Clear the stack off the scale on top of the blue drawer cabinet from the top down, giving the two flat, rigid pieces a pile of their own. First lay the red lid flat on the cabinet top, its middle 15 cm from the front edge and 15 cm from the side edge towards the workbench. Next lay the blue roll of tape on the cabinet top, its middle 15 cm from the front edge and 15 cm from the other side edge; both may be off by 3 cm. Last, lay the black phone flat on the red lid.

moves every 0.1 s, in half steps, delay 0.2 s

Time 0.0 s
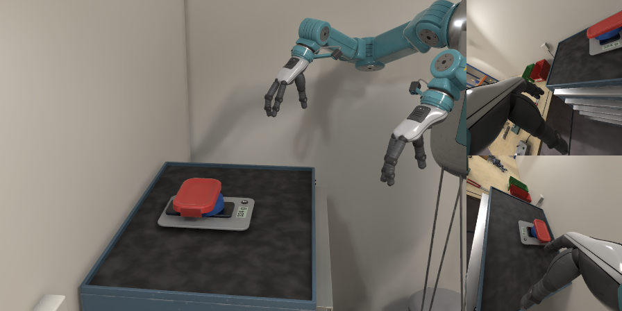C521 R539602609500600500421500439096t515488623i521606624m504606625e607577672 L590608511500600500579500561096t515512623i521394624m504394625e650558464

hold
Rt500499499i500502499
Rt500492497i500509496m500505498
Rt499485492i500517490m500512493
Rt501479487i500523484m500520486
Rt501482486m500515488
Rt499490491i500511490m500510492
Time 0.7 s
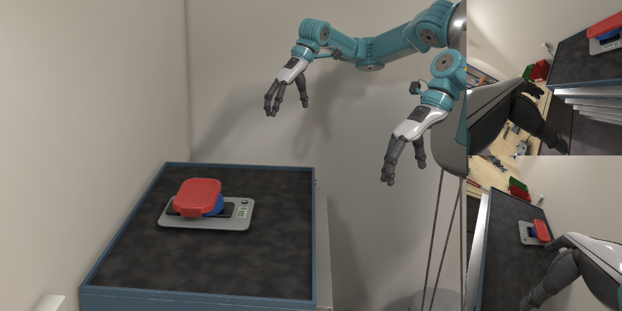C521 R539602609500600500421500439096t515481621i521611622m504611623e607577672 L590608511500600500579500561096t515512623i521394624m504394625e650558464

Rt500496495i500505494m500507494
hold
Rt500499498
Re499512494
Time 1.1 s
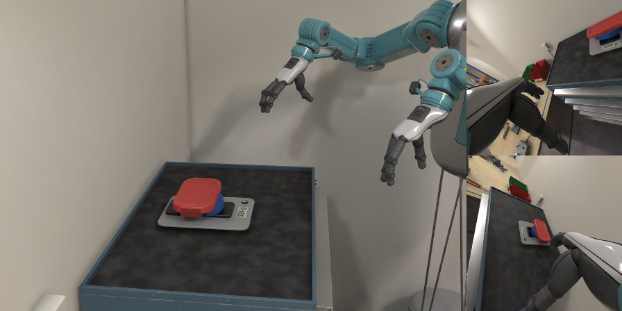C521 R539602609500600500421500439096t515465608i521630608m504627611e607577672 L590608511500600500579500561096t515512623i521394624m504394625e650558464

Re498534482
Re497544473
Re496546470
Re494548467
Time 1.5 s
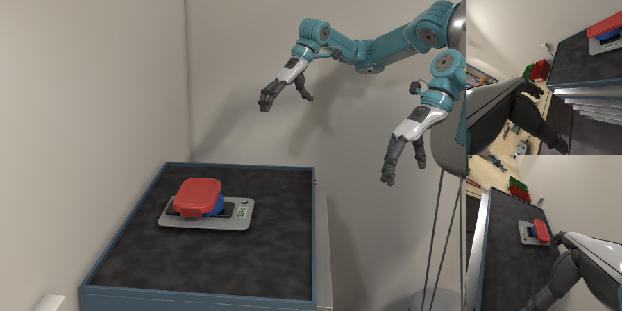C521 R539602609500600500421500439096t515464606i521630607m504630608e606580670 L590608511500600500579500561096t515512623i521394624m504394625e650558464

Re493548461
R498500499t500503503i500497503m500497503e492542460
R490496490500504500500t500508508i500491508m500492508e483520473
R476494478500510500500t500512510i500488510m500488510e469496485
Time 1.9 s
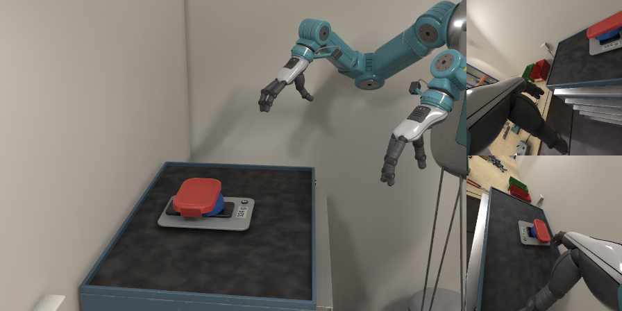C521 R539602609500600500421500439096t515464606i521630607m504630608e605590663 L590608511500600500579500561096t515512623i521394624m504394625e650558464

R457488460500516500500t500510508i500487509m500487509e448476487
R441484445500522500500t500508505i500494504m500494504
R430480436500526500500t500504503m500499500
R426480432499528502500t500502500i500494502m500497500
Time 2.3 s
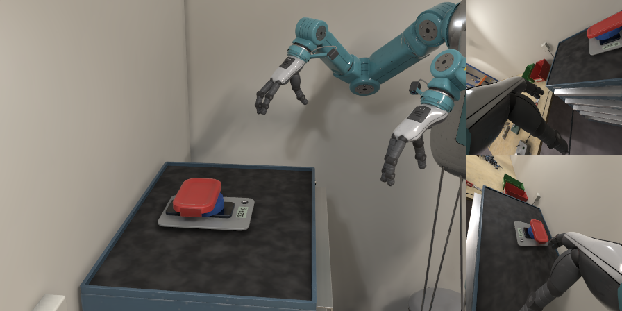C521 R534601605500600500417500444096t515474615i521619616m504619618e599591658 L590608511500600500579500561096t515512623i521394624m504394625e650558464

R424478431499530502500t500496497i500498502m500498502e421464441
R422478430499530502500t500499499m500498502e426482418
R422478427499530502500t500503502i500503499m500502500
R422480427499530502500t500512505i500494502m500497500
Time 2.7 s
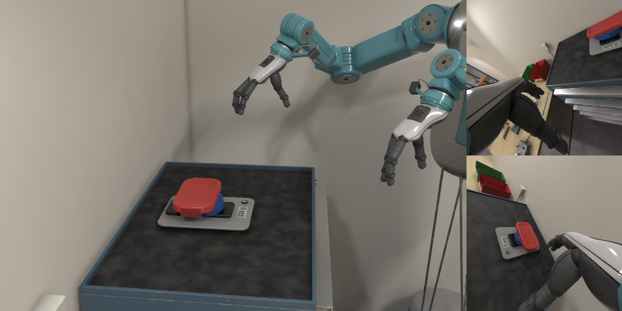C521 R519597592501600501408501462096t515477617i521613619m504615619e582581651 L590607511500600500579500561096t515512623i521394624m504394625e650558464

R425478427499528502500t500500501i500499500m500499500
R425478427499528502500t500501500i500499500
R425478427500528503500t500505502i500496502m500498501
R425480427500528503500t500513504i500491503m500495501
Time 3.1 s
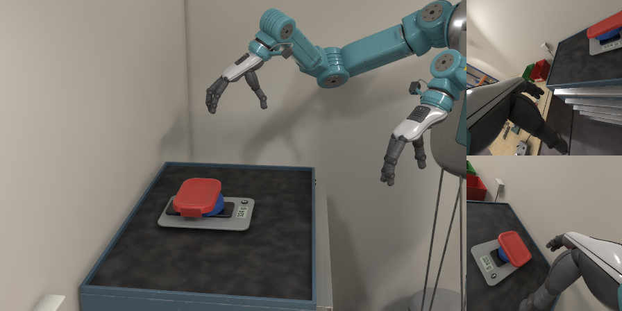C521 R503592577501600500402501482096t515483620i521611620m504614620e569579629 L590608511500600500579500561096t515512623i521394624m504394625e650558464

R428480429499528504500t500497498i500502499m500501500
R435482436499526504500t500493497
R452486451500520503500
R466490466499512502500i500503499
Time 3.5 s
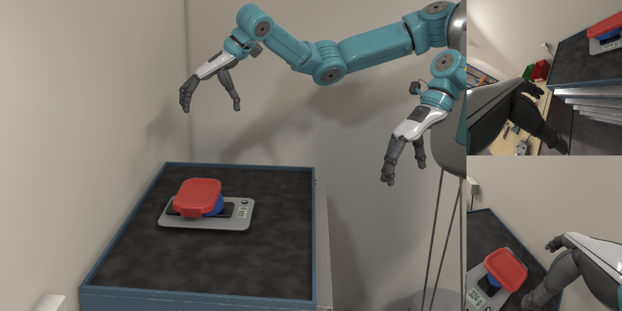C521 R487588563501600500400501503096t515488622i521607622m504611621e562569605 L590608511500600500579500561096t515512623i521394624m504394625e650558464

R481496482499506502500
hold
hold
hold
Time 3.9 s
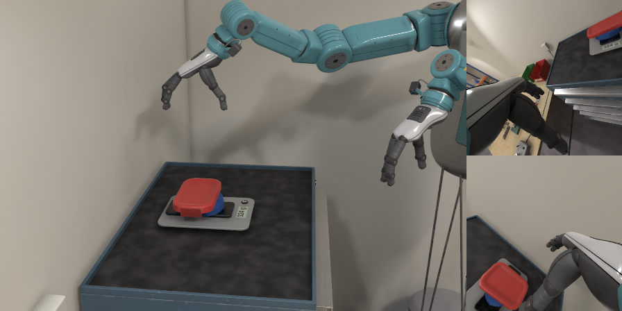C521 R479585555501600500401501514096t515479618i521614619m504615620e561558591 L590608510500600500579500561096t515512623i521394624m504394625e650558464

R501502498
R501508498e501512496 L500506500e502522501
R500518500e500526493 L500518500e503550502
R500532500e500540493 L500532500e502572504
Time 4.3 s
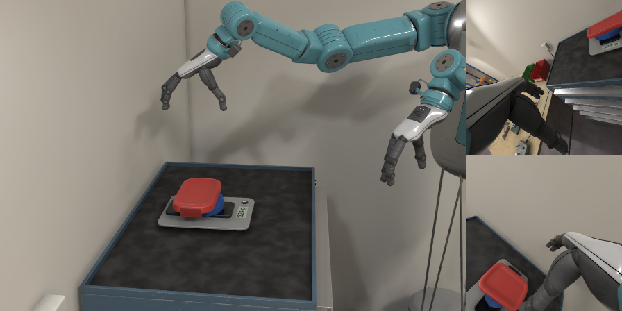C521 R479585555500600500401500514096t515479618i521614619m504615620e561559591 L590608511500600500579500561096t515512623i521394624m504394625e650558464

R498544499e499550494 L498542499e504582505
R498552499e499556494 L500552500e503588507
R501554498e498560496 L500554500e503584507
R501550498e497556498 L500548500e501574506
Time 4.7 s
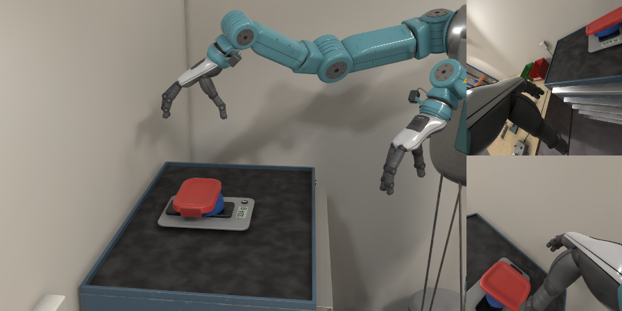C521 R479592555500600500401500514096t515479618i521614619m504615620e561566590 L590614510500600500579500561096t515512623i521394624m504394625e651571465

R500544500e497552498 L500544500e499568504
R499542502e497550498 L500544500e499566504
R500540500e497548498 L499540502e497562505
R501538498e495546497 L499538502e497558505
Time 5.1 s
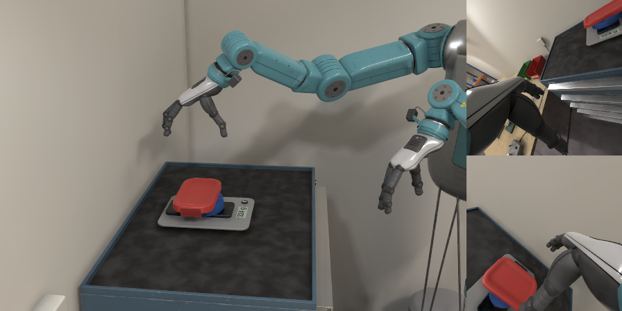C521 R479602555500600500401500514096t515479618i521614619m504615620e561578589 L590624510500600500579500561096t515512623i521394624m504394625e651588466

R500540500e495548497 L500540500e497560505
R500540500e495548497 L500540500e498560503
R500540500e495550497 L500540500e497560505
R500538500e495550497 L500538500e497560505
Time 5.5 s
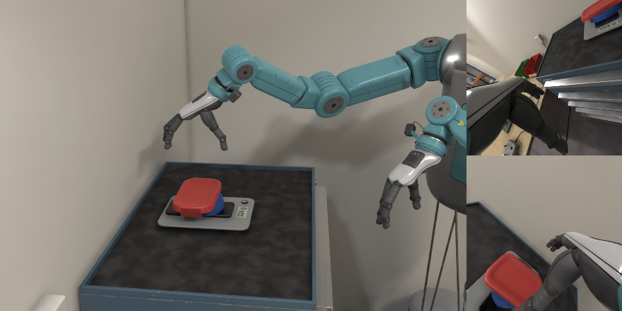C521 R479611555500600500401500514096t515479618i521614619m504615620e560589589 L590633510500600500579500561096t515512623i521394624m504394625e651600467

R500542500e495552497 L500542500e497564508
R500540500e495550497 L500540500e497566508
R500540500e495550497 L500540500e496566509
R500538500e493552495 L502538501e496564509
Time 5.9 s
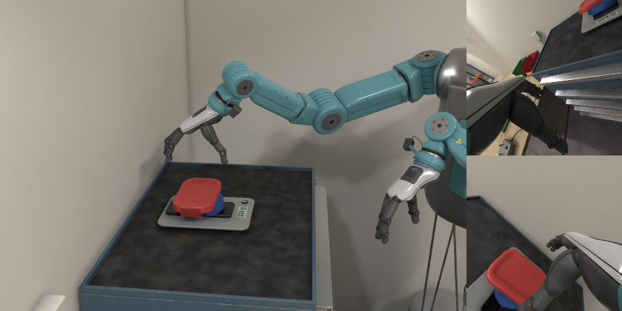C521 R479619555500600500401500514096t515479618i521614619m504615620e559599588 L590641510500600500579500561096t515512623i521394624m504394625e651613468

R500532500e495550494 L500532500e490552503
R502520501e495540494 L500522500e488532496
Re497520493 L500510500e492510494
hold
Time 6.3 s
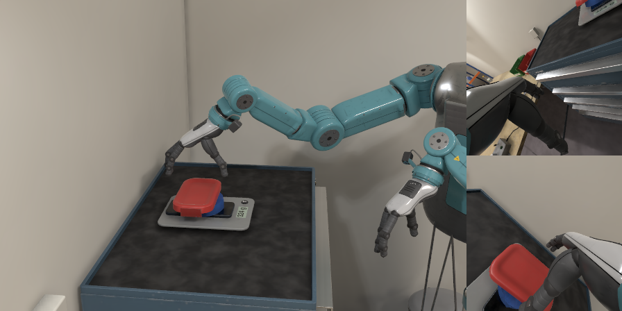C521 R479627555500600500401500514096t515479618i521614619m504615620e558610587 L590649511500600500579500561096t515512623i521394624m504394625e650626470

hold
hold
hold
hold
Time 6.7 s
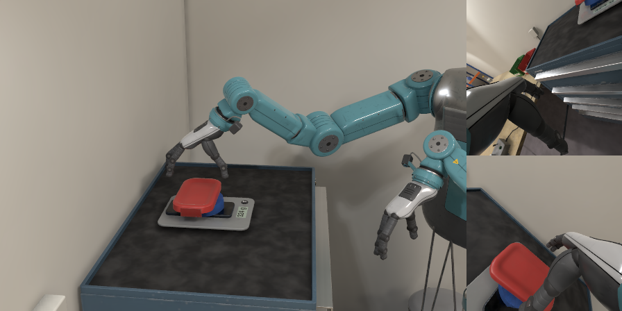C521 R479627555500600500401500514096t515479618i521614619m504615620e558613587 L590650511500600500579500561096t515512623i521394624m504394625e648627469

R500514500
R498530499
R498546499 L500500500
R500552500
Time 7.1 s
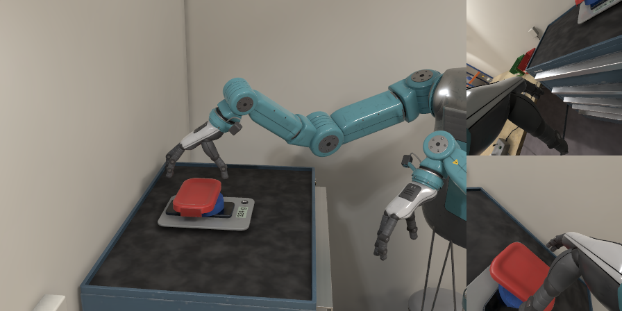C521 R479629555500600500401500514096t515479618i521614619m504615620e558613587 L590650511500600500579500561096t515512623i521394624m504394625e648627469

R500544500
R500532500
R500518500
hold
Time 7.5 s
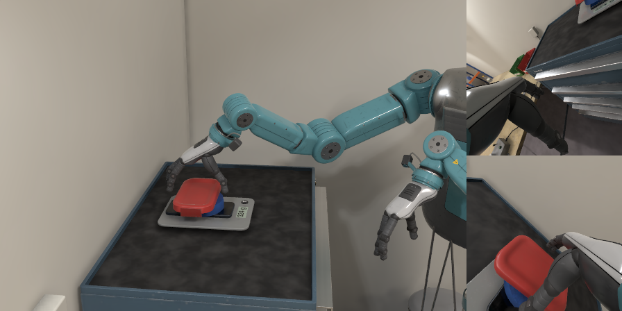C521 R479638555500600500401500514096t515479618i521614619m504615620e560618588 L590650511500600500579500561096t515512623i521394624m504394625e648627469

R501502498500498500500
hold
hold
Rt500505503i500495503m500495503
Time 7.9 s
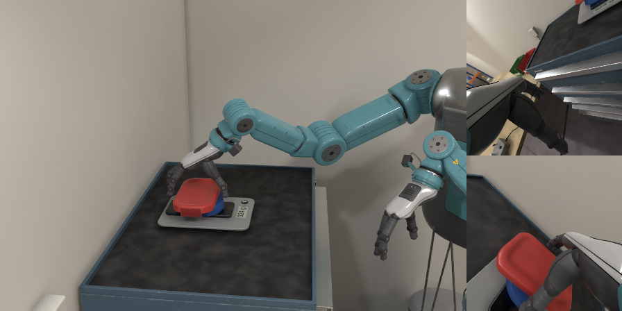C521 R479640555500600500401500513096t515479618i521614619m504615620e560620588 L590650511500600500579500561096t515512623i521394624m504394625e648627469

Rt500510506i500490506m500489505
Ri500489506m500488505
Rt501510504i500488504m500489503
Rt501512502i500488502m500493501
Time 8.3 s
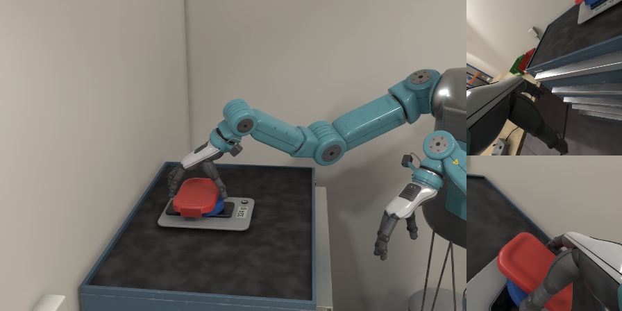C521 R479641555500600500401500513096t515484621i521609623m504608624e560620588 L590650511500600500579500561096t515512623i521394624m504394625e648627469

Rt501500500i500502499m500495500
Ri500503500m500501500
Rt500502501i500496501m500499500
Rt500510503i500489503m500497501
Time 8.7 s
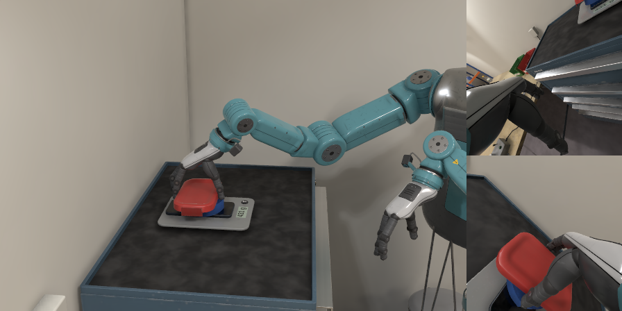C521 R479640555500600500401500513096t515489623i521603624m504600625e560620588 L590650511500600500579500561096t515512623i521394624m504394625e648627469

Rt500514503i500488502m500495500
R500492500500496500500i500492502
R500478500500486500500t500514503i500492501
R504466491500476503500m500496500
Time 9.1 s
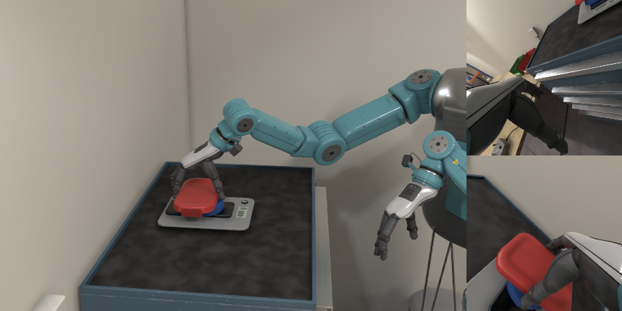C521 R479640555500600500401500513096t515489623i521600625m504600626e560620588 L590650511500600500579500561096t515512623i521394624m504394625e648627469

R512464477500466500500i499491502
R521474461500462500500
R527488448500462500500
R533500440500460500500
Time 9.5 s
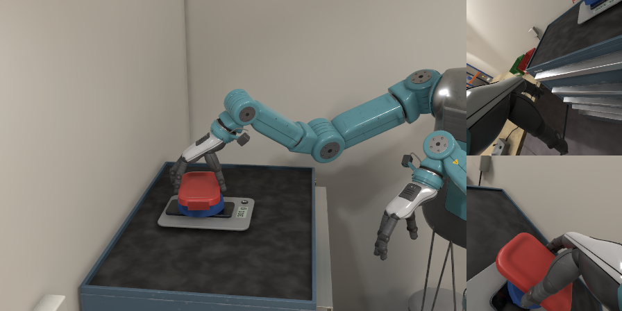C521 R481634551500600500400500493095t515490623i521600625m504600625e559618589 L590650511500600500579500561096t515512623i521394624m504394625e648627469

R534500438500460500500
R534500438500460500500
R533500440498462499500
R534500438498462499500
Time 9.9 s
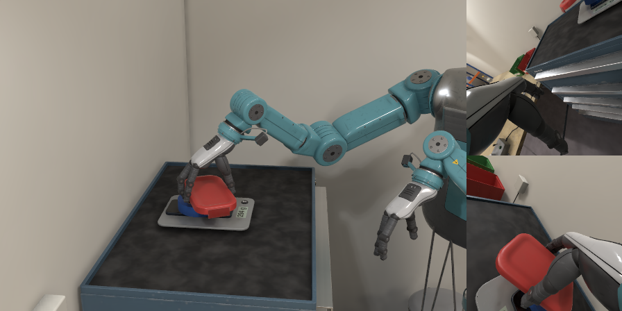C521 R487633539500600500406500465096t515490623i521600625m504600625e560619586 L590650511500600500579500561096t515512623i521394624m504394625e648627469

R534500438500462500500
R534500438500460500500
R534500438498460499500
R533500440498462499500
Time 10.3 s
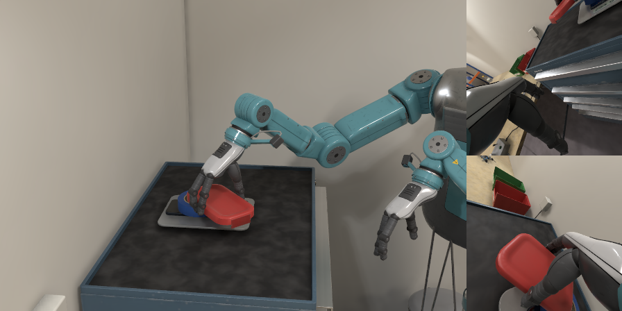C521 R494633526500600500420500441096t515490623i521600625m504600625e562619582 L590650511500600500579500561096t515512623i521394624m504394625e648627469

R532500437500462500500
R531502439500460500500
R531508443500460500500
R526518453500462500500
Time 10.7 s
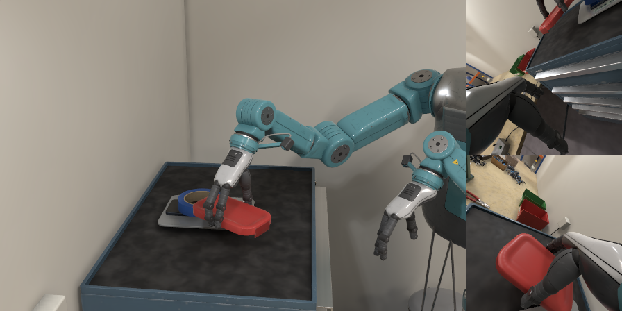C521 R501634513500600500440500420096t515490623i521600625m504600625e562616577 L590650511500600500579500561096t515512623i521394624m504394625e648627469

R520530465500462500500
R513542478498462499500
R505554489498462499500t499512503i500492502
R501558498500466500500
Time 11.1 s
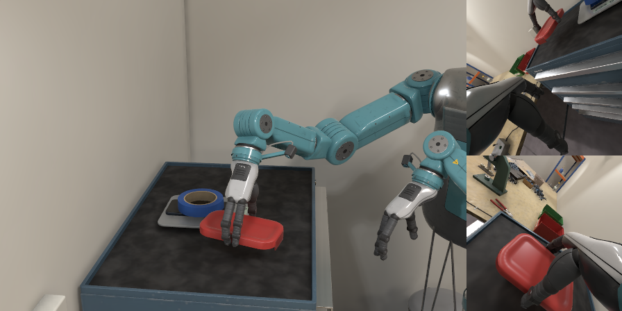C521 R506638504500600501465501406096t515490623i521600625m504600625e564613571 L590650511500600500579500561096t515512623i521394624m504394625e648627469

R500554500500474500500
R500540500500486500500
R500526500500494500500
R500516500
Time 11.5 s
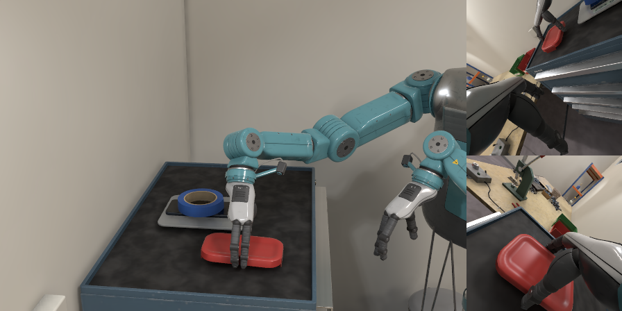C521 R507650503500600500486500401096t514489623i521601625m504600625e564610569 L590650511500600500579500561096t515512623i521394624m504394625e648627469

R500508500
hold
hold
R499502502t501510502i500494501m500497500
Rt500503501i500498500m500499500
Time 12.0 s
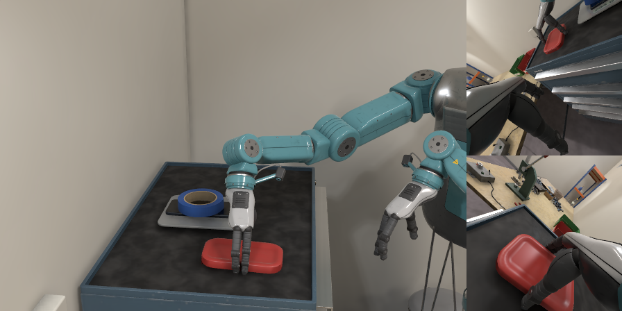C521 R507652503500600500487500401096t514489623i521601625m504600625e564610569 L590650511500600500579500561096t515512623i521394624m504394625e648627469

R499500502t500499500i500501500m500501500
R500496500t500498499i500502500m500501500
R500484500t500497499m500502500
R499468502t500498499i500501500m500503500
R497444508t500494497i500506497m500507499
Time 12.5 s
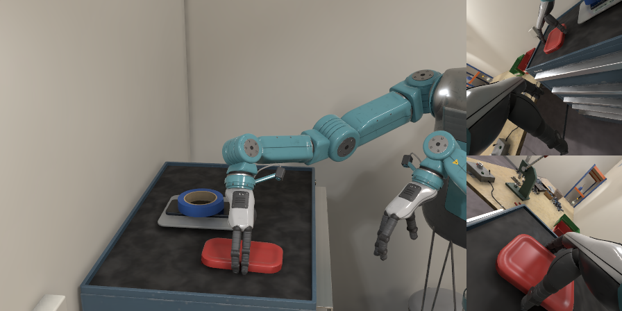C521 R507652503500600501487501401096t514487623i522603625m504601625e564610569 L590650511500600500579500561096t515512623i521394624m504394625e648627469

R494428515t500496498m500508498
R484430540500506500500t501499499
R475446566500510500500
R467470587500512500500
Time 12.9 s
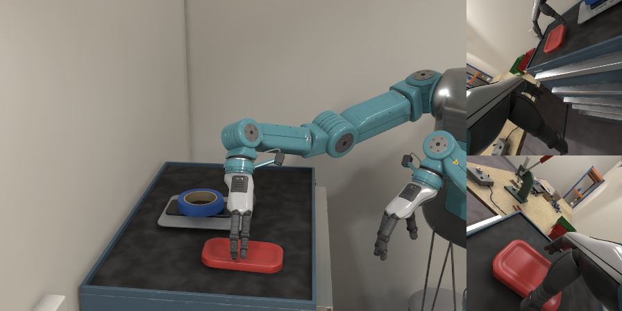C521 R506641505500600500487500401096t514483621i522605624m504607624e562606570 L590650511500600500579500561096t515512623i521394624m504394625e648627469

R465490593500512500500
R466500596500512500500
R466502596501512498500
R465502598501510498500
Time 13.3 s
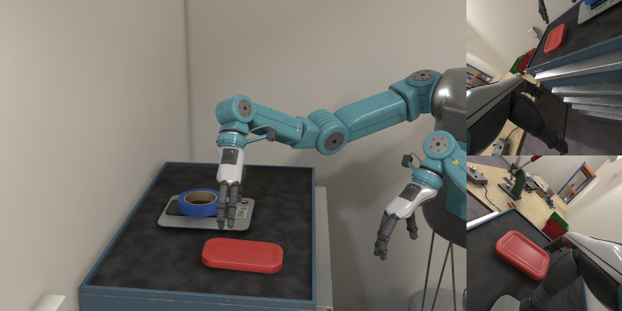C521 R500634521500600500479500402096t515484621i521605624m504610623e559610580 L590650511500600500579500561096t515512623i521394624m504394625e648627469

R463502597500510500500
R463502597500512500500
R464502595500512500500
R466502589500512500500
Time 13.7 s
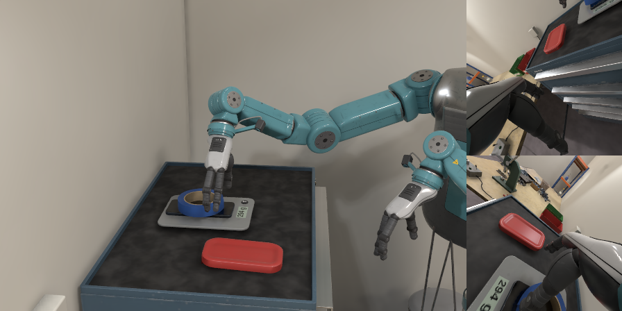C521 R493634542500600500472500404096t515484621i521605624m504610623e557612592 L590650511500600500579500561096t515512623i521394624m504394625e648627469

R469502581500510500500
R478500563500508500500
R485500541
R492500521
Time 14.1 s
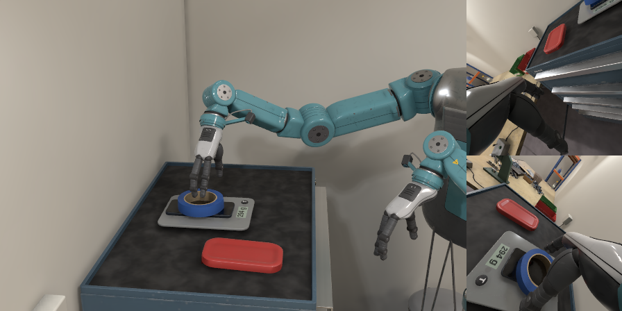C521 R486635560500600500464500407096t515484621i521605624m504610623e555611601 L590650511500600500579500561096t515512623i521394624m504394625e648627469

hold
hold
hold
R504512498500502500500t500504502i500493501m500494502
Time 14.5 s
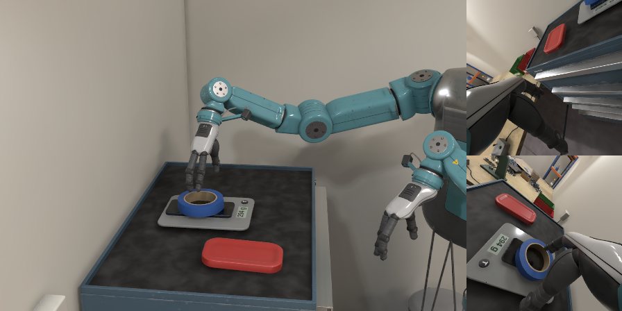C521 R484635566500600500462500407096t515484621i521605624m504610623e555609604 L590650511500600500579500561096t515512623i521394624m504394625e648627469

R507524497t500510504i500488501m500489502
R506536499t500510504i500488501m500488502
R503540500t500510502m500490501
R501536498t500507501i500493499m500489500
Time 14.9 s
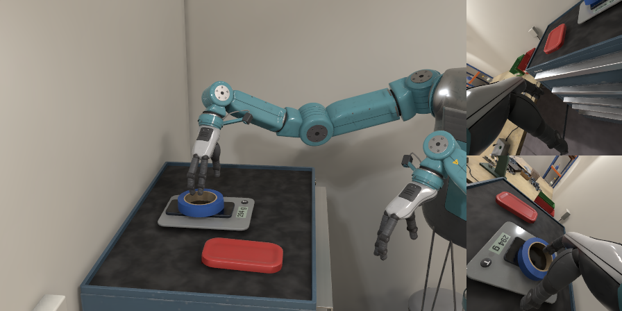C521 R484638566500600500461500408095t515489623i521595627m504603625e556612604 L590650511500600500579500561096t515512623i521394624m504394625e648627469

R501528498t500508500i500491500m500488500
R500516500t500510500i500490500m500488500
R500506500502500501500t500510500i500489500m500488500
Rt500510500i500496500m500489500
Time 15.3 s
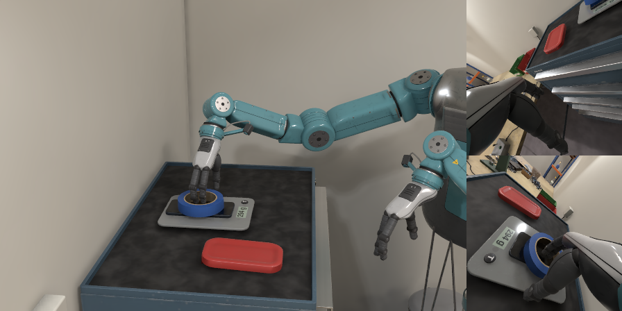C521 R485645566500600500461500408073t515499625i521586626m504589625e557616605 L590650511500600500579500561096t515512623i521394624m504394625e648627469

Rt500509500i500495500m500495500
Rt500509500m500496500
Rt500499500m500499500
Rt500503499i500495499m500496499
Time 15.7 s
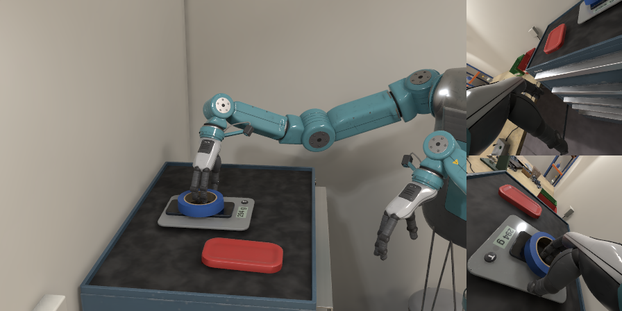C521 R485645566500600500461500408052t515511625i521578626m504578625e557616605 L590650511500600500579500561096t515512623i521394624m504394625e648627469

Ri500499500m500498500
Rt500508500i500494500m500493500
Rt500512500i500491500m500489500
Rt500512500i500487500m500488500
Rt500511500i500487500m500488500
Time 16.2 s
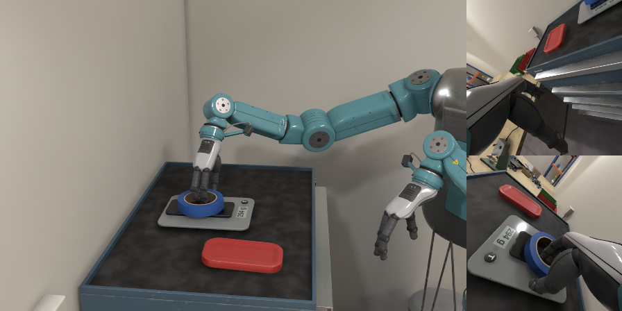C521 R485645566500600500461500408044t515516624i521574626m504575625e557616605 L590650511500600500579500561096t515512623i521394624m504394625e648627469

Rt500511500i500494500m500490500
Rt500510500i500494500m500495500
Rt500501499i500497499m500500499
Rt501507497i499493497m500498498
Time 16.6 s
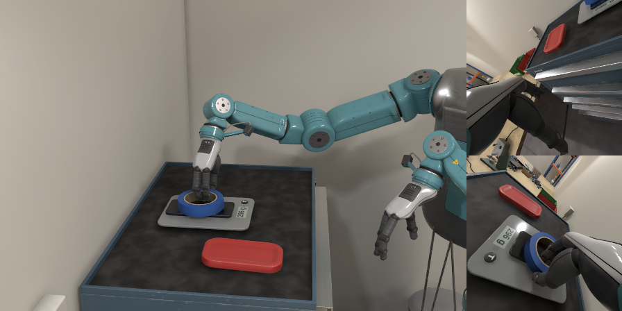C521 R485645566500600500461500408016t515529625i521560626m504561626e557616605 L590650511500600500579500561096t515512623i521394624m504394625e648627469

Rt501514494i499489495m500495497
Rt501513495i499491496m500496498
R502490501t501514496i500490497m500494498
R502476504500498500500
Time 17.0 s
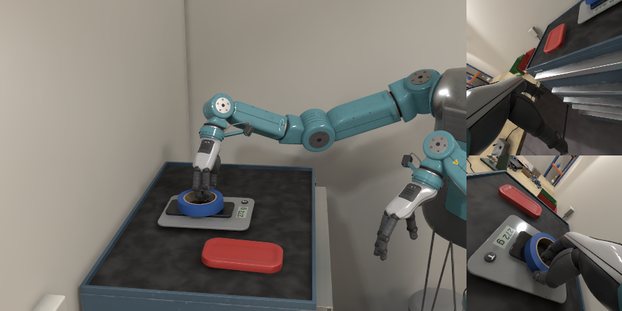C521 R485645566500600500461500408013t515531624i521557625m504560625e557616605 L590650511500600500579500561096t515512623i521394624m504394625e648627469

R515470520500494500500
R535476544500490500500i499489496m501495498
R550486565500490500500t501515496
R560492575500488497500t502517494i499487495m501494497
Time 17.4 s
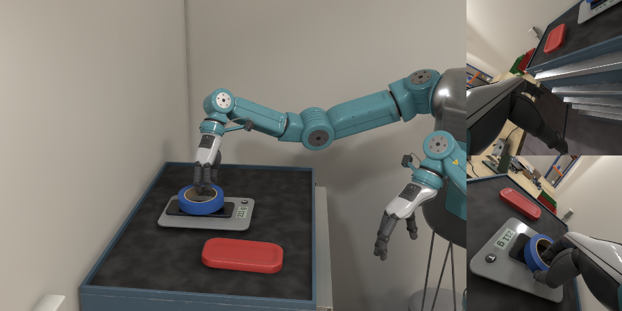C521 R486641567500600500463500407012t515532624i522558625m504559625e557616606 L590650510500600500579500561096t515512623i521394624m504394625e648627469

R564498580500488497500t502519493i499486494m500493497
R564500582498488499500t502520493i499485494e537528586
R566500584500488500500e542512603
R566500584501488498500e548494612
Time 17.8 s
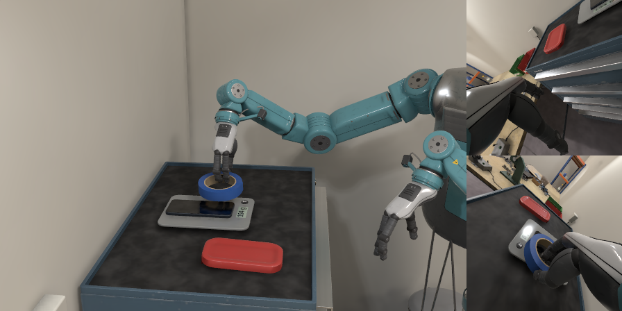C521 R498639582500600500470500404011t515532623i521557625m504559625e562624619 L590650510500600500579500561096t515512623i521394624m504394625e648627469

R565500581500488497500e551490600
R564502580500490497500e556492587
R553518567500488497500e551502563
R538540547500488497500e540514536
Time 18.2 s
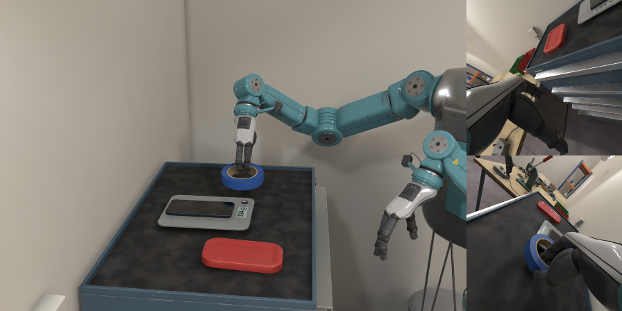C521 R511639599499600501479500402011t515532624i521557625m504559625e572625641 L590650511500600500579500561096t515512623i521394624m504394625e648627469

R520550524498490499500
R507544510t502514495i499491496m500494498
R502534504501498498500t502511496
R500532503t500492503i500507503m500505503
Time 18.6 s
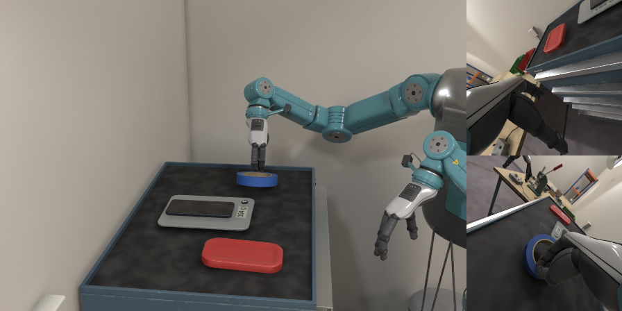C521 R520646609499600500486500401000t515542621i521550623m504553622e581627650 L590650511500600500579500561096t515512623i521394624m504394625e648627469

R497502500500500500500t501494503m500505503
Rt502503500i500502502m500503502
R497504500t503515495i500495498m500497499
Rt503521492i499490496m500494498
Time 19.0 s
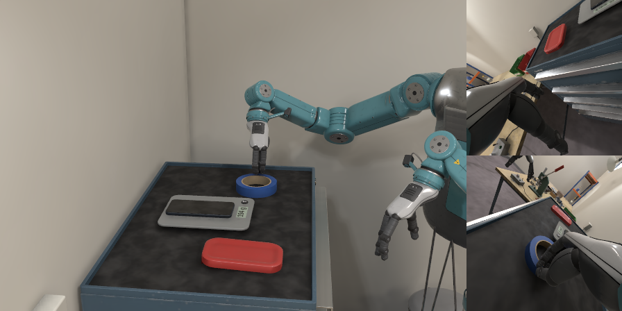C521 R520647609499600499487499401000t514537623i521550623m504553623e582628650 L590650510500600500579500561096t515512623i521394624m504394625e648627469

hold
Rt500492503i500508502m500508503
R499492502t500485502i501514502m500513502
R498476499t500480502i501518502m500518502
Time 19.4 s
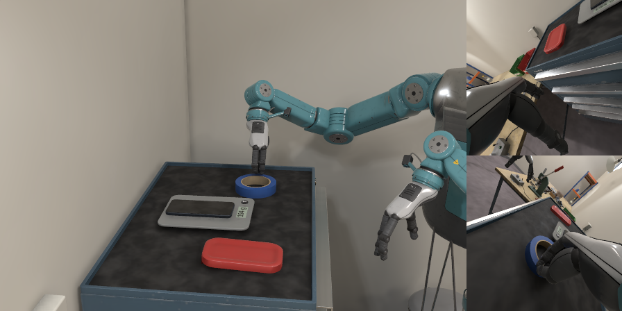C521 R520647609499600499487498401000t515543622i520551624m504550623e582628650 L590650510500600500579500561096t515512623i521394624m504394625e648627469

R489456485t500479501i501522501m500518501
R477446467500500503500t500480500i500520500m500515500
R459462444501500508500t500481500i500519500m500516500
R447490423502500511500t500482500i500517500m500518500
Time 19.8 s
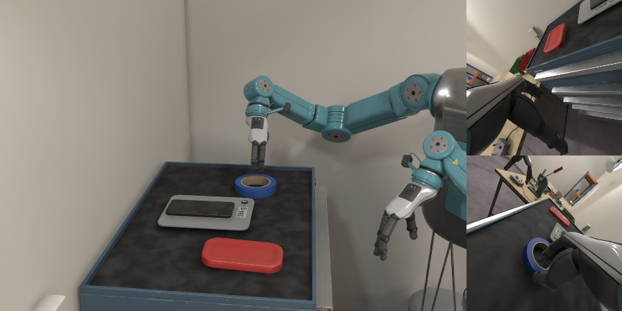C521 R519642608499600499487499401028t515525624i521568626m504568625e580625649 L590650511500600500579500561096t515512623i521394624m504394625e648627469

R439508413502500511500t501482500i500517500m500521500
R437514409499500512500t501483500i500516500m500521500
R436512408499502512500t501487500i500510500m500515500
R436512408501500513500t500492499i500506499
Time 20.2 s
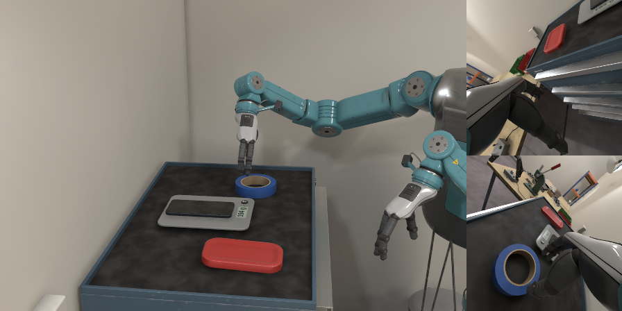C521 R508638594493600501487500401072t515503625i521592626m504589626e570620642 L590650511500600500579500561096t515512623i521394624m504394625e648627469

R437512409501500513500i500503499
R437514409501500513500
R441512411501500513500i500503499
R443512415501500513500
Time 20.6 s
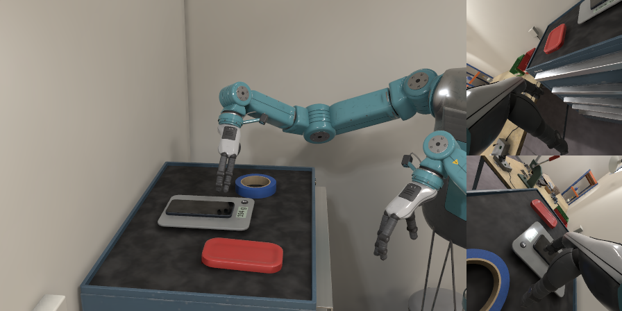C521 R495640575486599501487499401096t515490624i521601626m504604626e561619625 L590650511500600500579500561096t515512623i521394624m504394625e648627469

R456510431502500511500
R469506451501500508500
R481504474
hold
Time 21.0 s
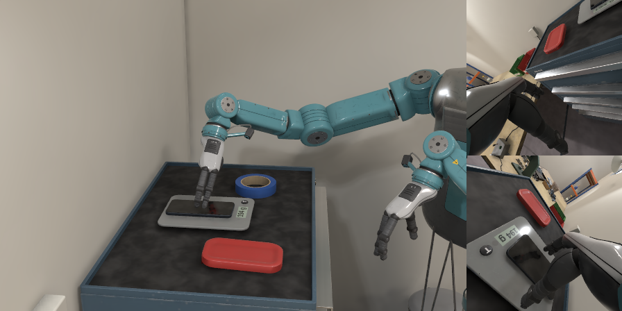C521 R483642559478598502487500401096t515489624i521602625m504604626e556613608 L590650510500600500579500561096t515512623i521394624m504394625e648627469

hold
hold
hold
Ri499502499m500497500
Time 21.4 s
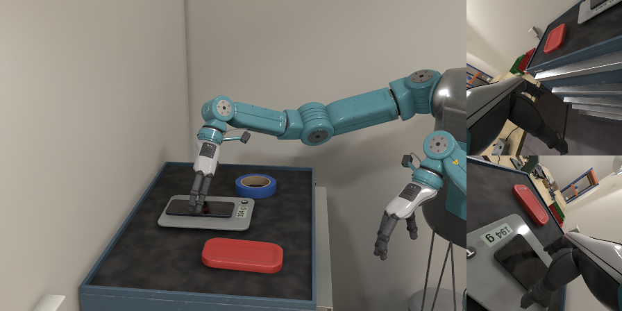C521 R481643555477597502487499401096t515489624i521602625m504604626e556612604 L590650511500600500579500561096t515512623i521394624m504394625e648627469

Ri498503499m500479496
R501500498t500499500i496503499m501452480
Ri495504498m502445456
Rt500499500m502463456
Rt500499500m501485471
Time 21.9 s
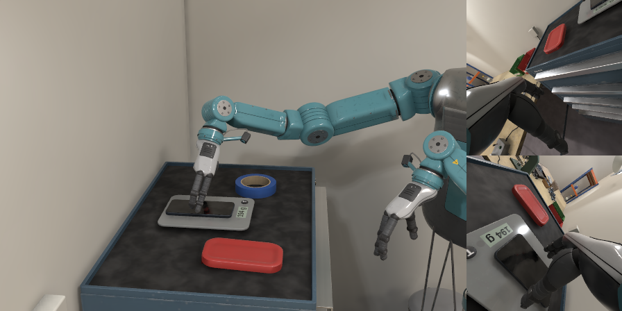C521 R481643555476597502487499401088t515489623i519603625m504582621e556612604 L590650511500600500579500561096t515512623i521394624m504394625e648627469

hold
Rm500499494
hold
Rt500504501i500496501
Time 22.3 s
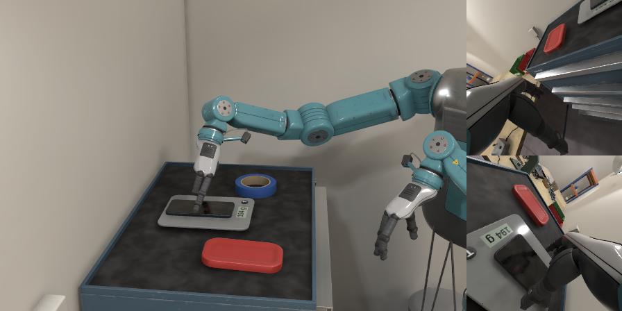C521 R481643555476597502487499401072t515488623i515605624m506544579e556612604 L590650511500600500579500561096t515512623i521394624m504394625e648627469

R500504500
R500508500t500504501i500496501
R500512500499500502500
R498512499
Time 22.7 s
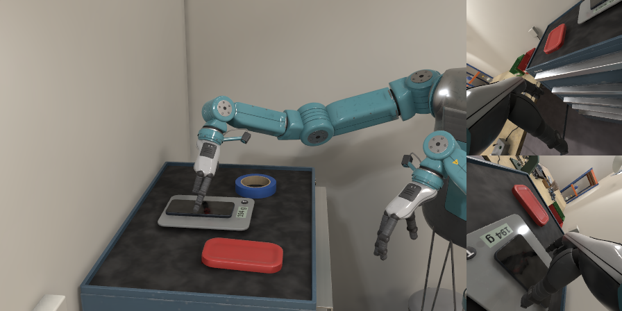C521 R481643555476597502487499401068t515491624i515603624m506544574e556612604 L590650511500600500579500561096t515512623i521394624m504394625e648627469

R498510499
R500510497
R501510498
R500510500
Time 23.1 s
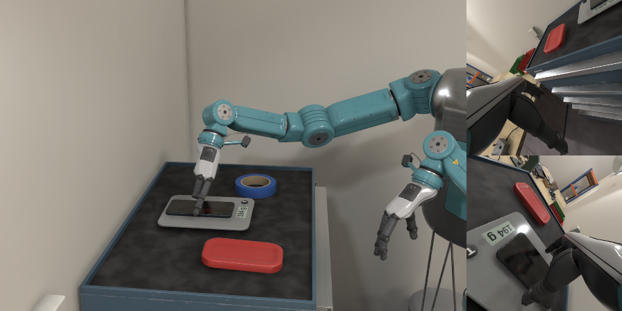C521 R481645555476597502487499401065t515492624i515601625m506544574e556613604 L590650511500600500579500561096t515512623i521394624m504394625e648627469

R500510500
R500512500
R500512500
R499510502
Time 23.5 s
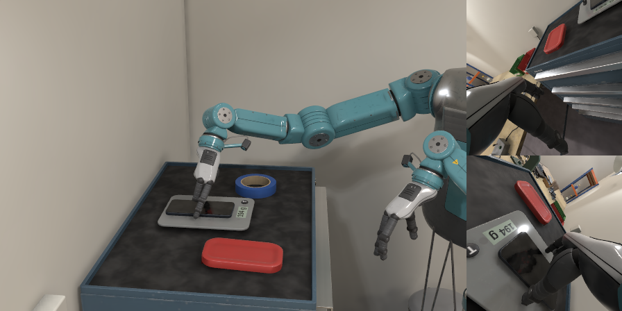C521 R481648555476597502487499401065t515492624i515601625m506544574e556614604 L590650511500600500579500561096t515512623i521394624m504394625e648627469

R500500500
R499500502
hold
hold
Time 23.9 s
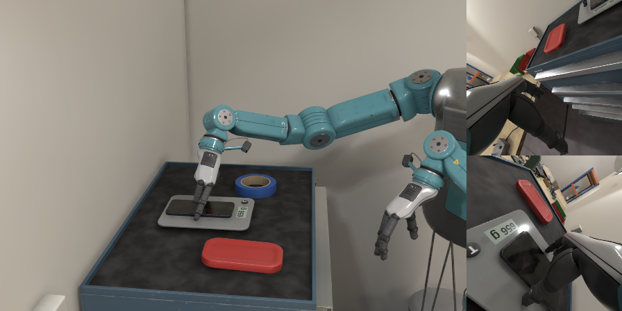C521 R481648555476597502487499401066t515492624i515601625m506544574e557614604 L590650510500600500579500561096t515512623i521394624m504394625e648627469

hold
hold
Rt500503501i500497501
Rt500508501i500490501
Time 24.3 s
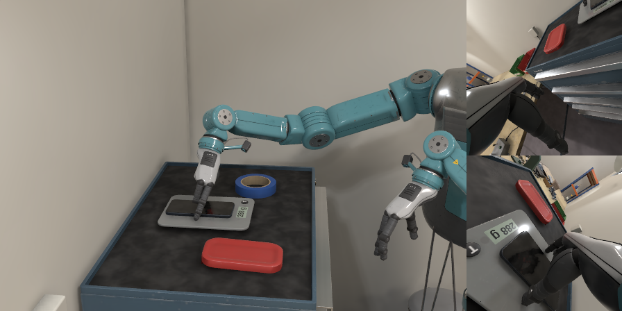C521 R481648555476597502487499401065t515492624i515601625m506544574e556614604 L590650511500600500579500561096t515512623i521394624m504394625e648627469

Rt500513500i500486500
Rt500511500
Rt501510500i500490500
Rt501502500i500497500
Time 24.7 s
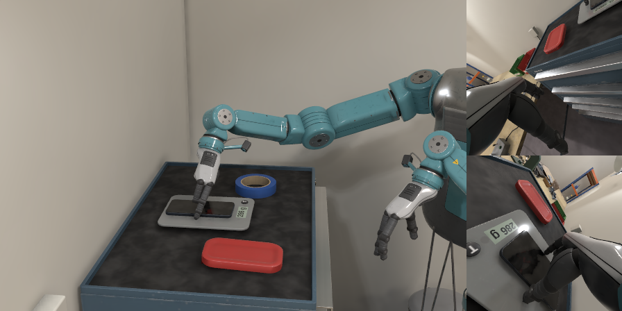C521 R481648555476597502487499401056t515497625i515592626m506544574e556614604 L590650511500600500579500561096t515512623i521394624m504394625e648627469

Rt501512501i500487500m500500498
Rt502523500i502477498m500500497
R500502500t502529499i502473497
R500492500m500500497
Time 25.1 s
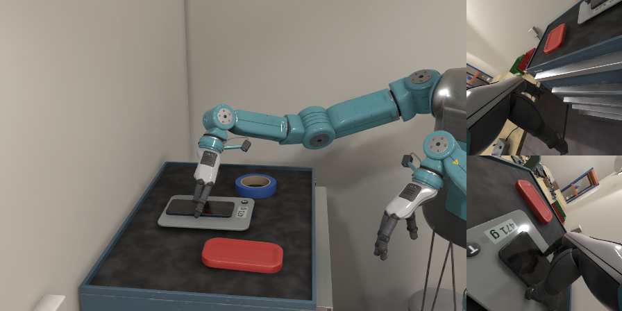C521 R481648555476597502487499401051t514500624i515588625m506544574e556614604 L590650511500600500579500561096t515512623i521394624m504394625e648627469

R501480498t502531498i502472496m500500497
R508464481500500503500
R519458462m501500497
R531468439500500503500
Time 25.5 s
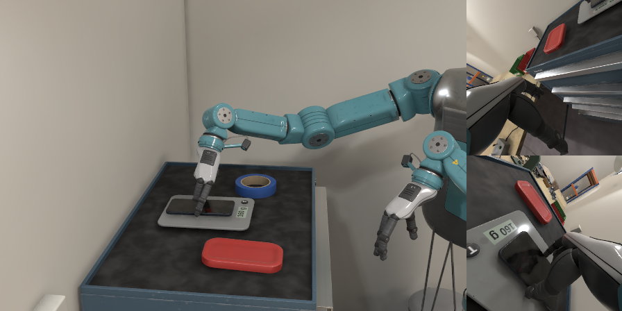C521 R481647555476597502487499401049t515501624i515586625m506544570e556614604 L590650511500600500579500561096t515512623i521394624m504394625e648627469

R541484421m500500497
R545498412500498503500
R547500410m500500497
R547498410498498503500
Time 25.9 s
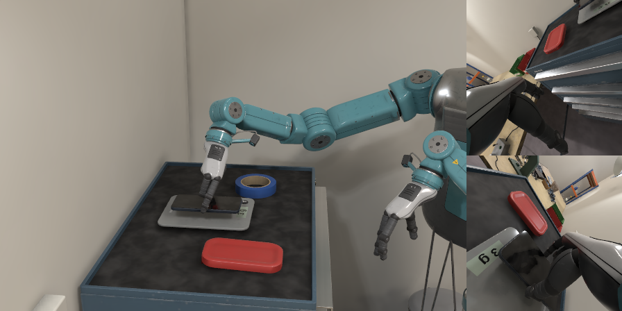C521 R486641543474597503487499401049t515501624i515586625m507544567e557615601 L590650511500600500579500561096t515512623i521394624m504394625e648627469

R547498410
R547500410500500503500m500501498
R547498410500500503500
R542502417500498503500
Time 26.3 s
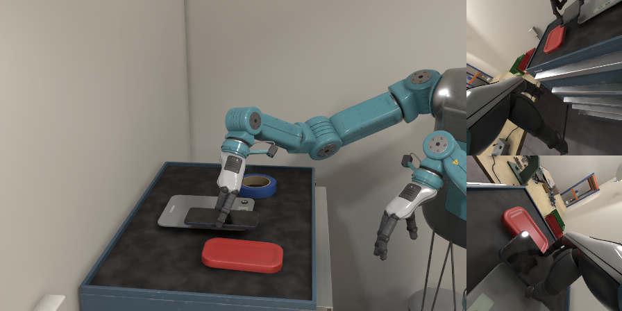C521 R496641525472596502488499401049t515501624i515586625m507544564e559618592 L590650511500600500579500561096t515512623i521394624m504394625e648627469

R538508426500498503500
R526516450
R514522473
R504518491
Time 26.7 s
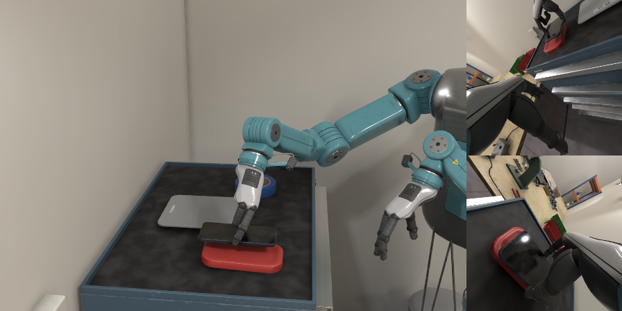C521 R504642507470595503489499401049t515501624i515586625m506545562e562619582 L590650511500600500579500561096t515512623i521394624m504394625e648627469

hold
R502502501
R502500501
hold
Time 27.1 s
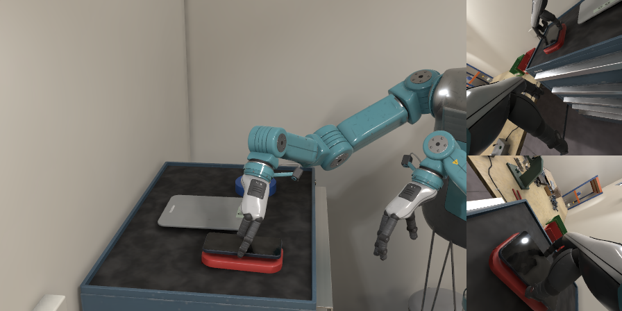C521 R506645504470595503489499401049t515501624i515586625m506545562e563620580 L590650511500600500579500561096t515512623i521394624m504394625e648627469

R500500500
R500502497
R501506496
R502506497
R501506498
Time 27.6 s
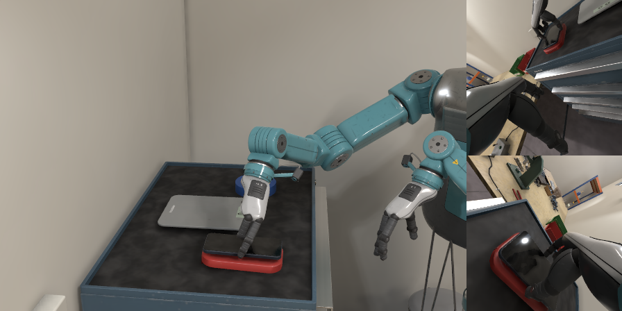C521 R506646504470595502489499401049t515501624i515586625m506545562e563620580 L590650511500600500579500561096t515512623i521394624m504394625e648627469

R500506500499500502500t500530498
R500508500
R499508502
R500498500
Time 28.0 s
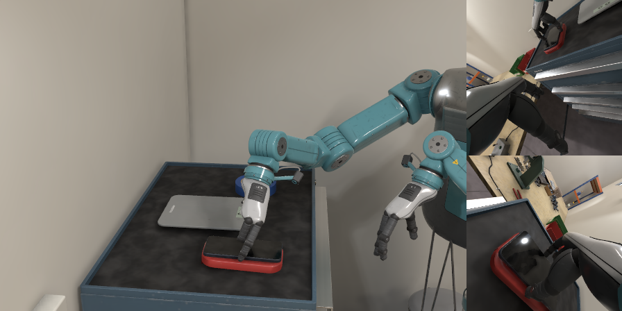C521 R506647503470595502489499401049t515501624i515586625m506545562e563621580 L590650511500600500579500561096t515512623i521394624m504394625e648627469

hold
hold
hold
hold
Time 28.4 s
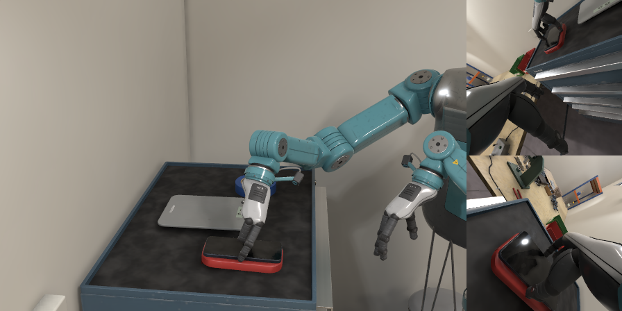C521 R506647503469595502489499401049t513502624i515586625m506545562e563621580 L590650510500600500579500561096t515512623i521394624m504394625e648627469

hold
R499500502t501516500i501484499
Rt500502500i500499500
Rt500499500i500501500
Rt500499500i500502500
Rt500498500i500501500
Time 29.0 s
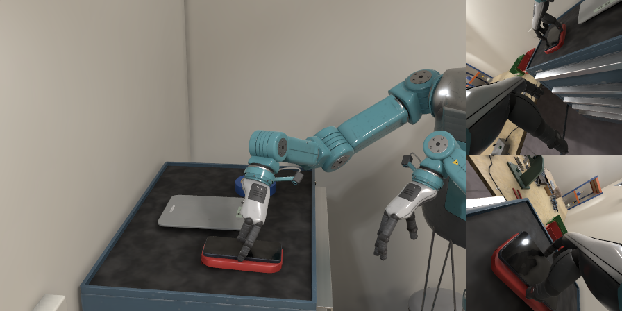C521 R506647503469595502489499401051t514500624i515587625m506545562e563621580 L590650511500600500579500561096t515512623i521394624m504394625e648627469

Rt500498500i500502500
Rt500492500i500511500m500499504
Rt501492500m500498507
Rt501495500i500509500m500499508
Rt501500500m500499507
R500494500m500500505
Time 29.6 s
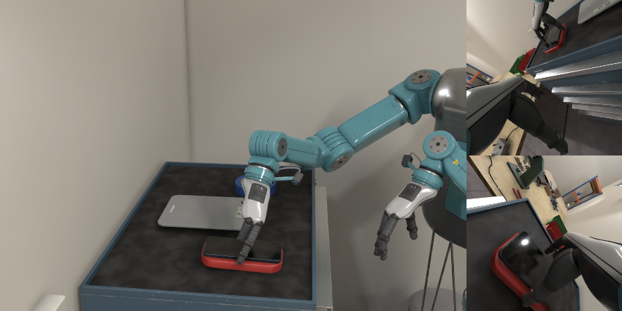C521 R506647503469595502489499401065t514491624i515599625m506543567e563621580 L590650511500600500579500561096t515512623i521394624m504394625e648627469

R500482500t501501500
R502460501m500501502
R505438503
R515424513
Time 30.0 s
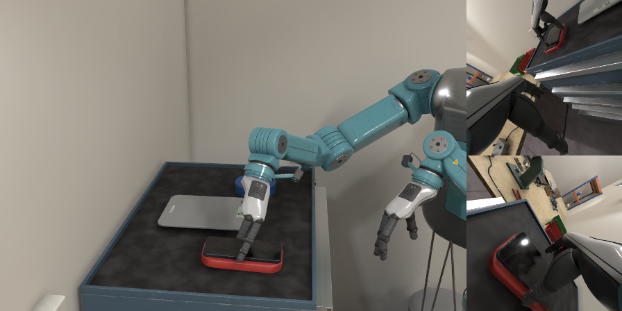C521 R506644503469595502489499401065t515492624i515601625m506543573e563620580 L590650511500600500579500561096t515512623i521394624m504394625e648627469

R530420526
R542428537
R546440543
R543454540
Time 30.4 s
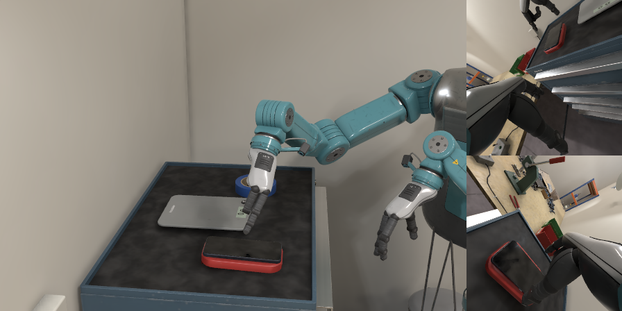C521 R511629507469595502489498401065t515492624i515601625m506544574e561617581 L590650511500600500579500561096t515512623i521394624m504394625e648627469

R532468530
R522482518
R510492507
hold
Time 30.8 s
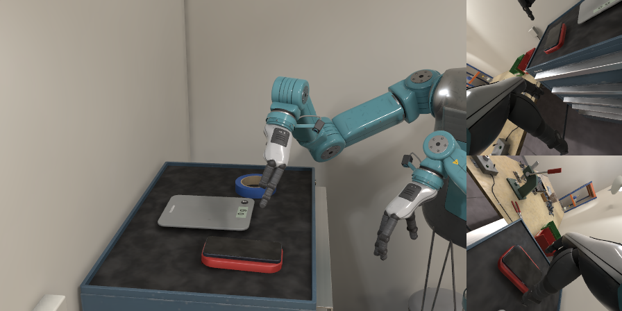C521 R519620514469595502489498401065t515492624i515601625m506544574e559617587 L590650511500600500579500561096t515512623i521394624m504394625e648627469

R500500500
hold
hold
hold
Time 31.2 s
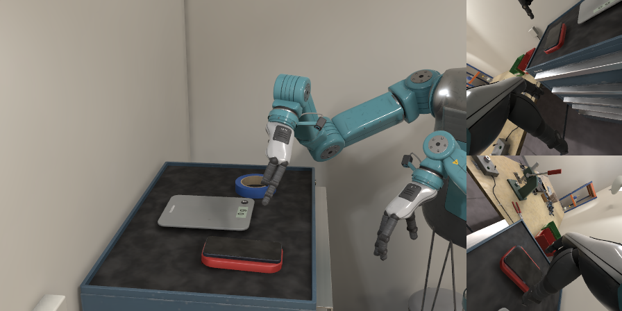C521 R519619515469595502489498401065t515492624i515601625m506544574e559617588 L590650511500600500579500561096t515512623i521394624m504394625e648627469

hold
hold
hold
hold
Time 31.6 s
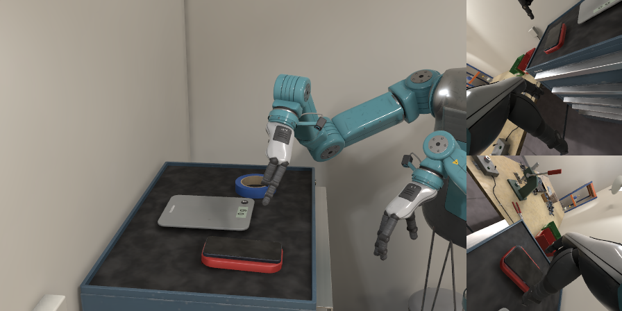C521 R519619515469595502489499401065t515492624i515601625m506544574e559617588 L590650511500600500579500561096t515512623i521394624m504394625e648627469

hold
hold
hold
hold
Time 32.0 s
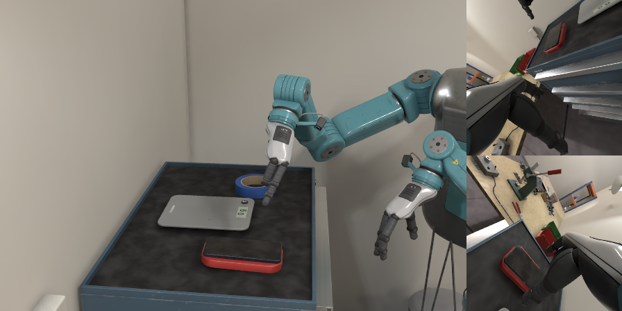C521 R519619515469595502489499401065t515492624i515601625m506544574e559617588 L590650511500600500579500561096t515512623i521394624m504394625e648627469

done
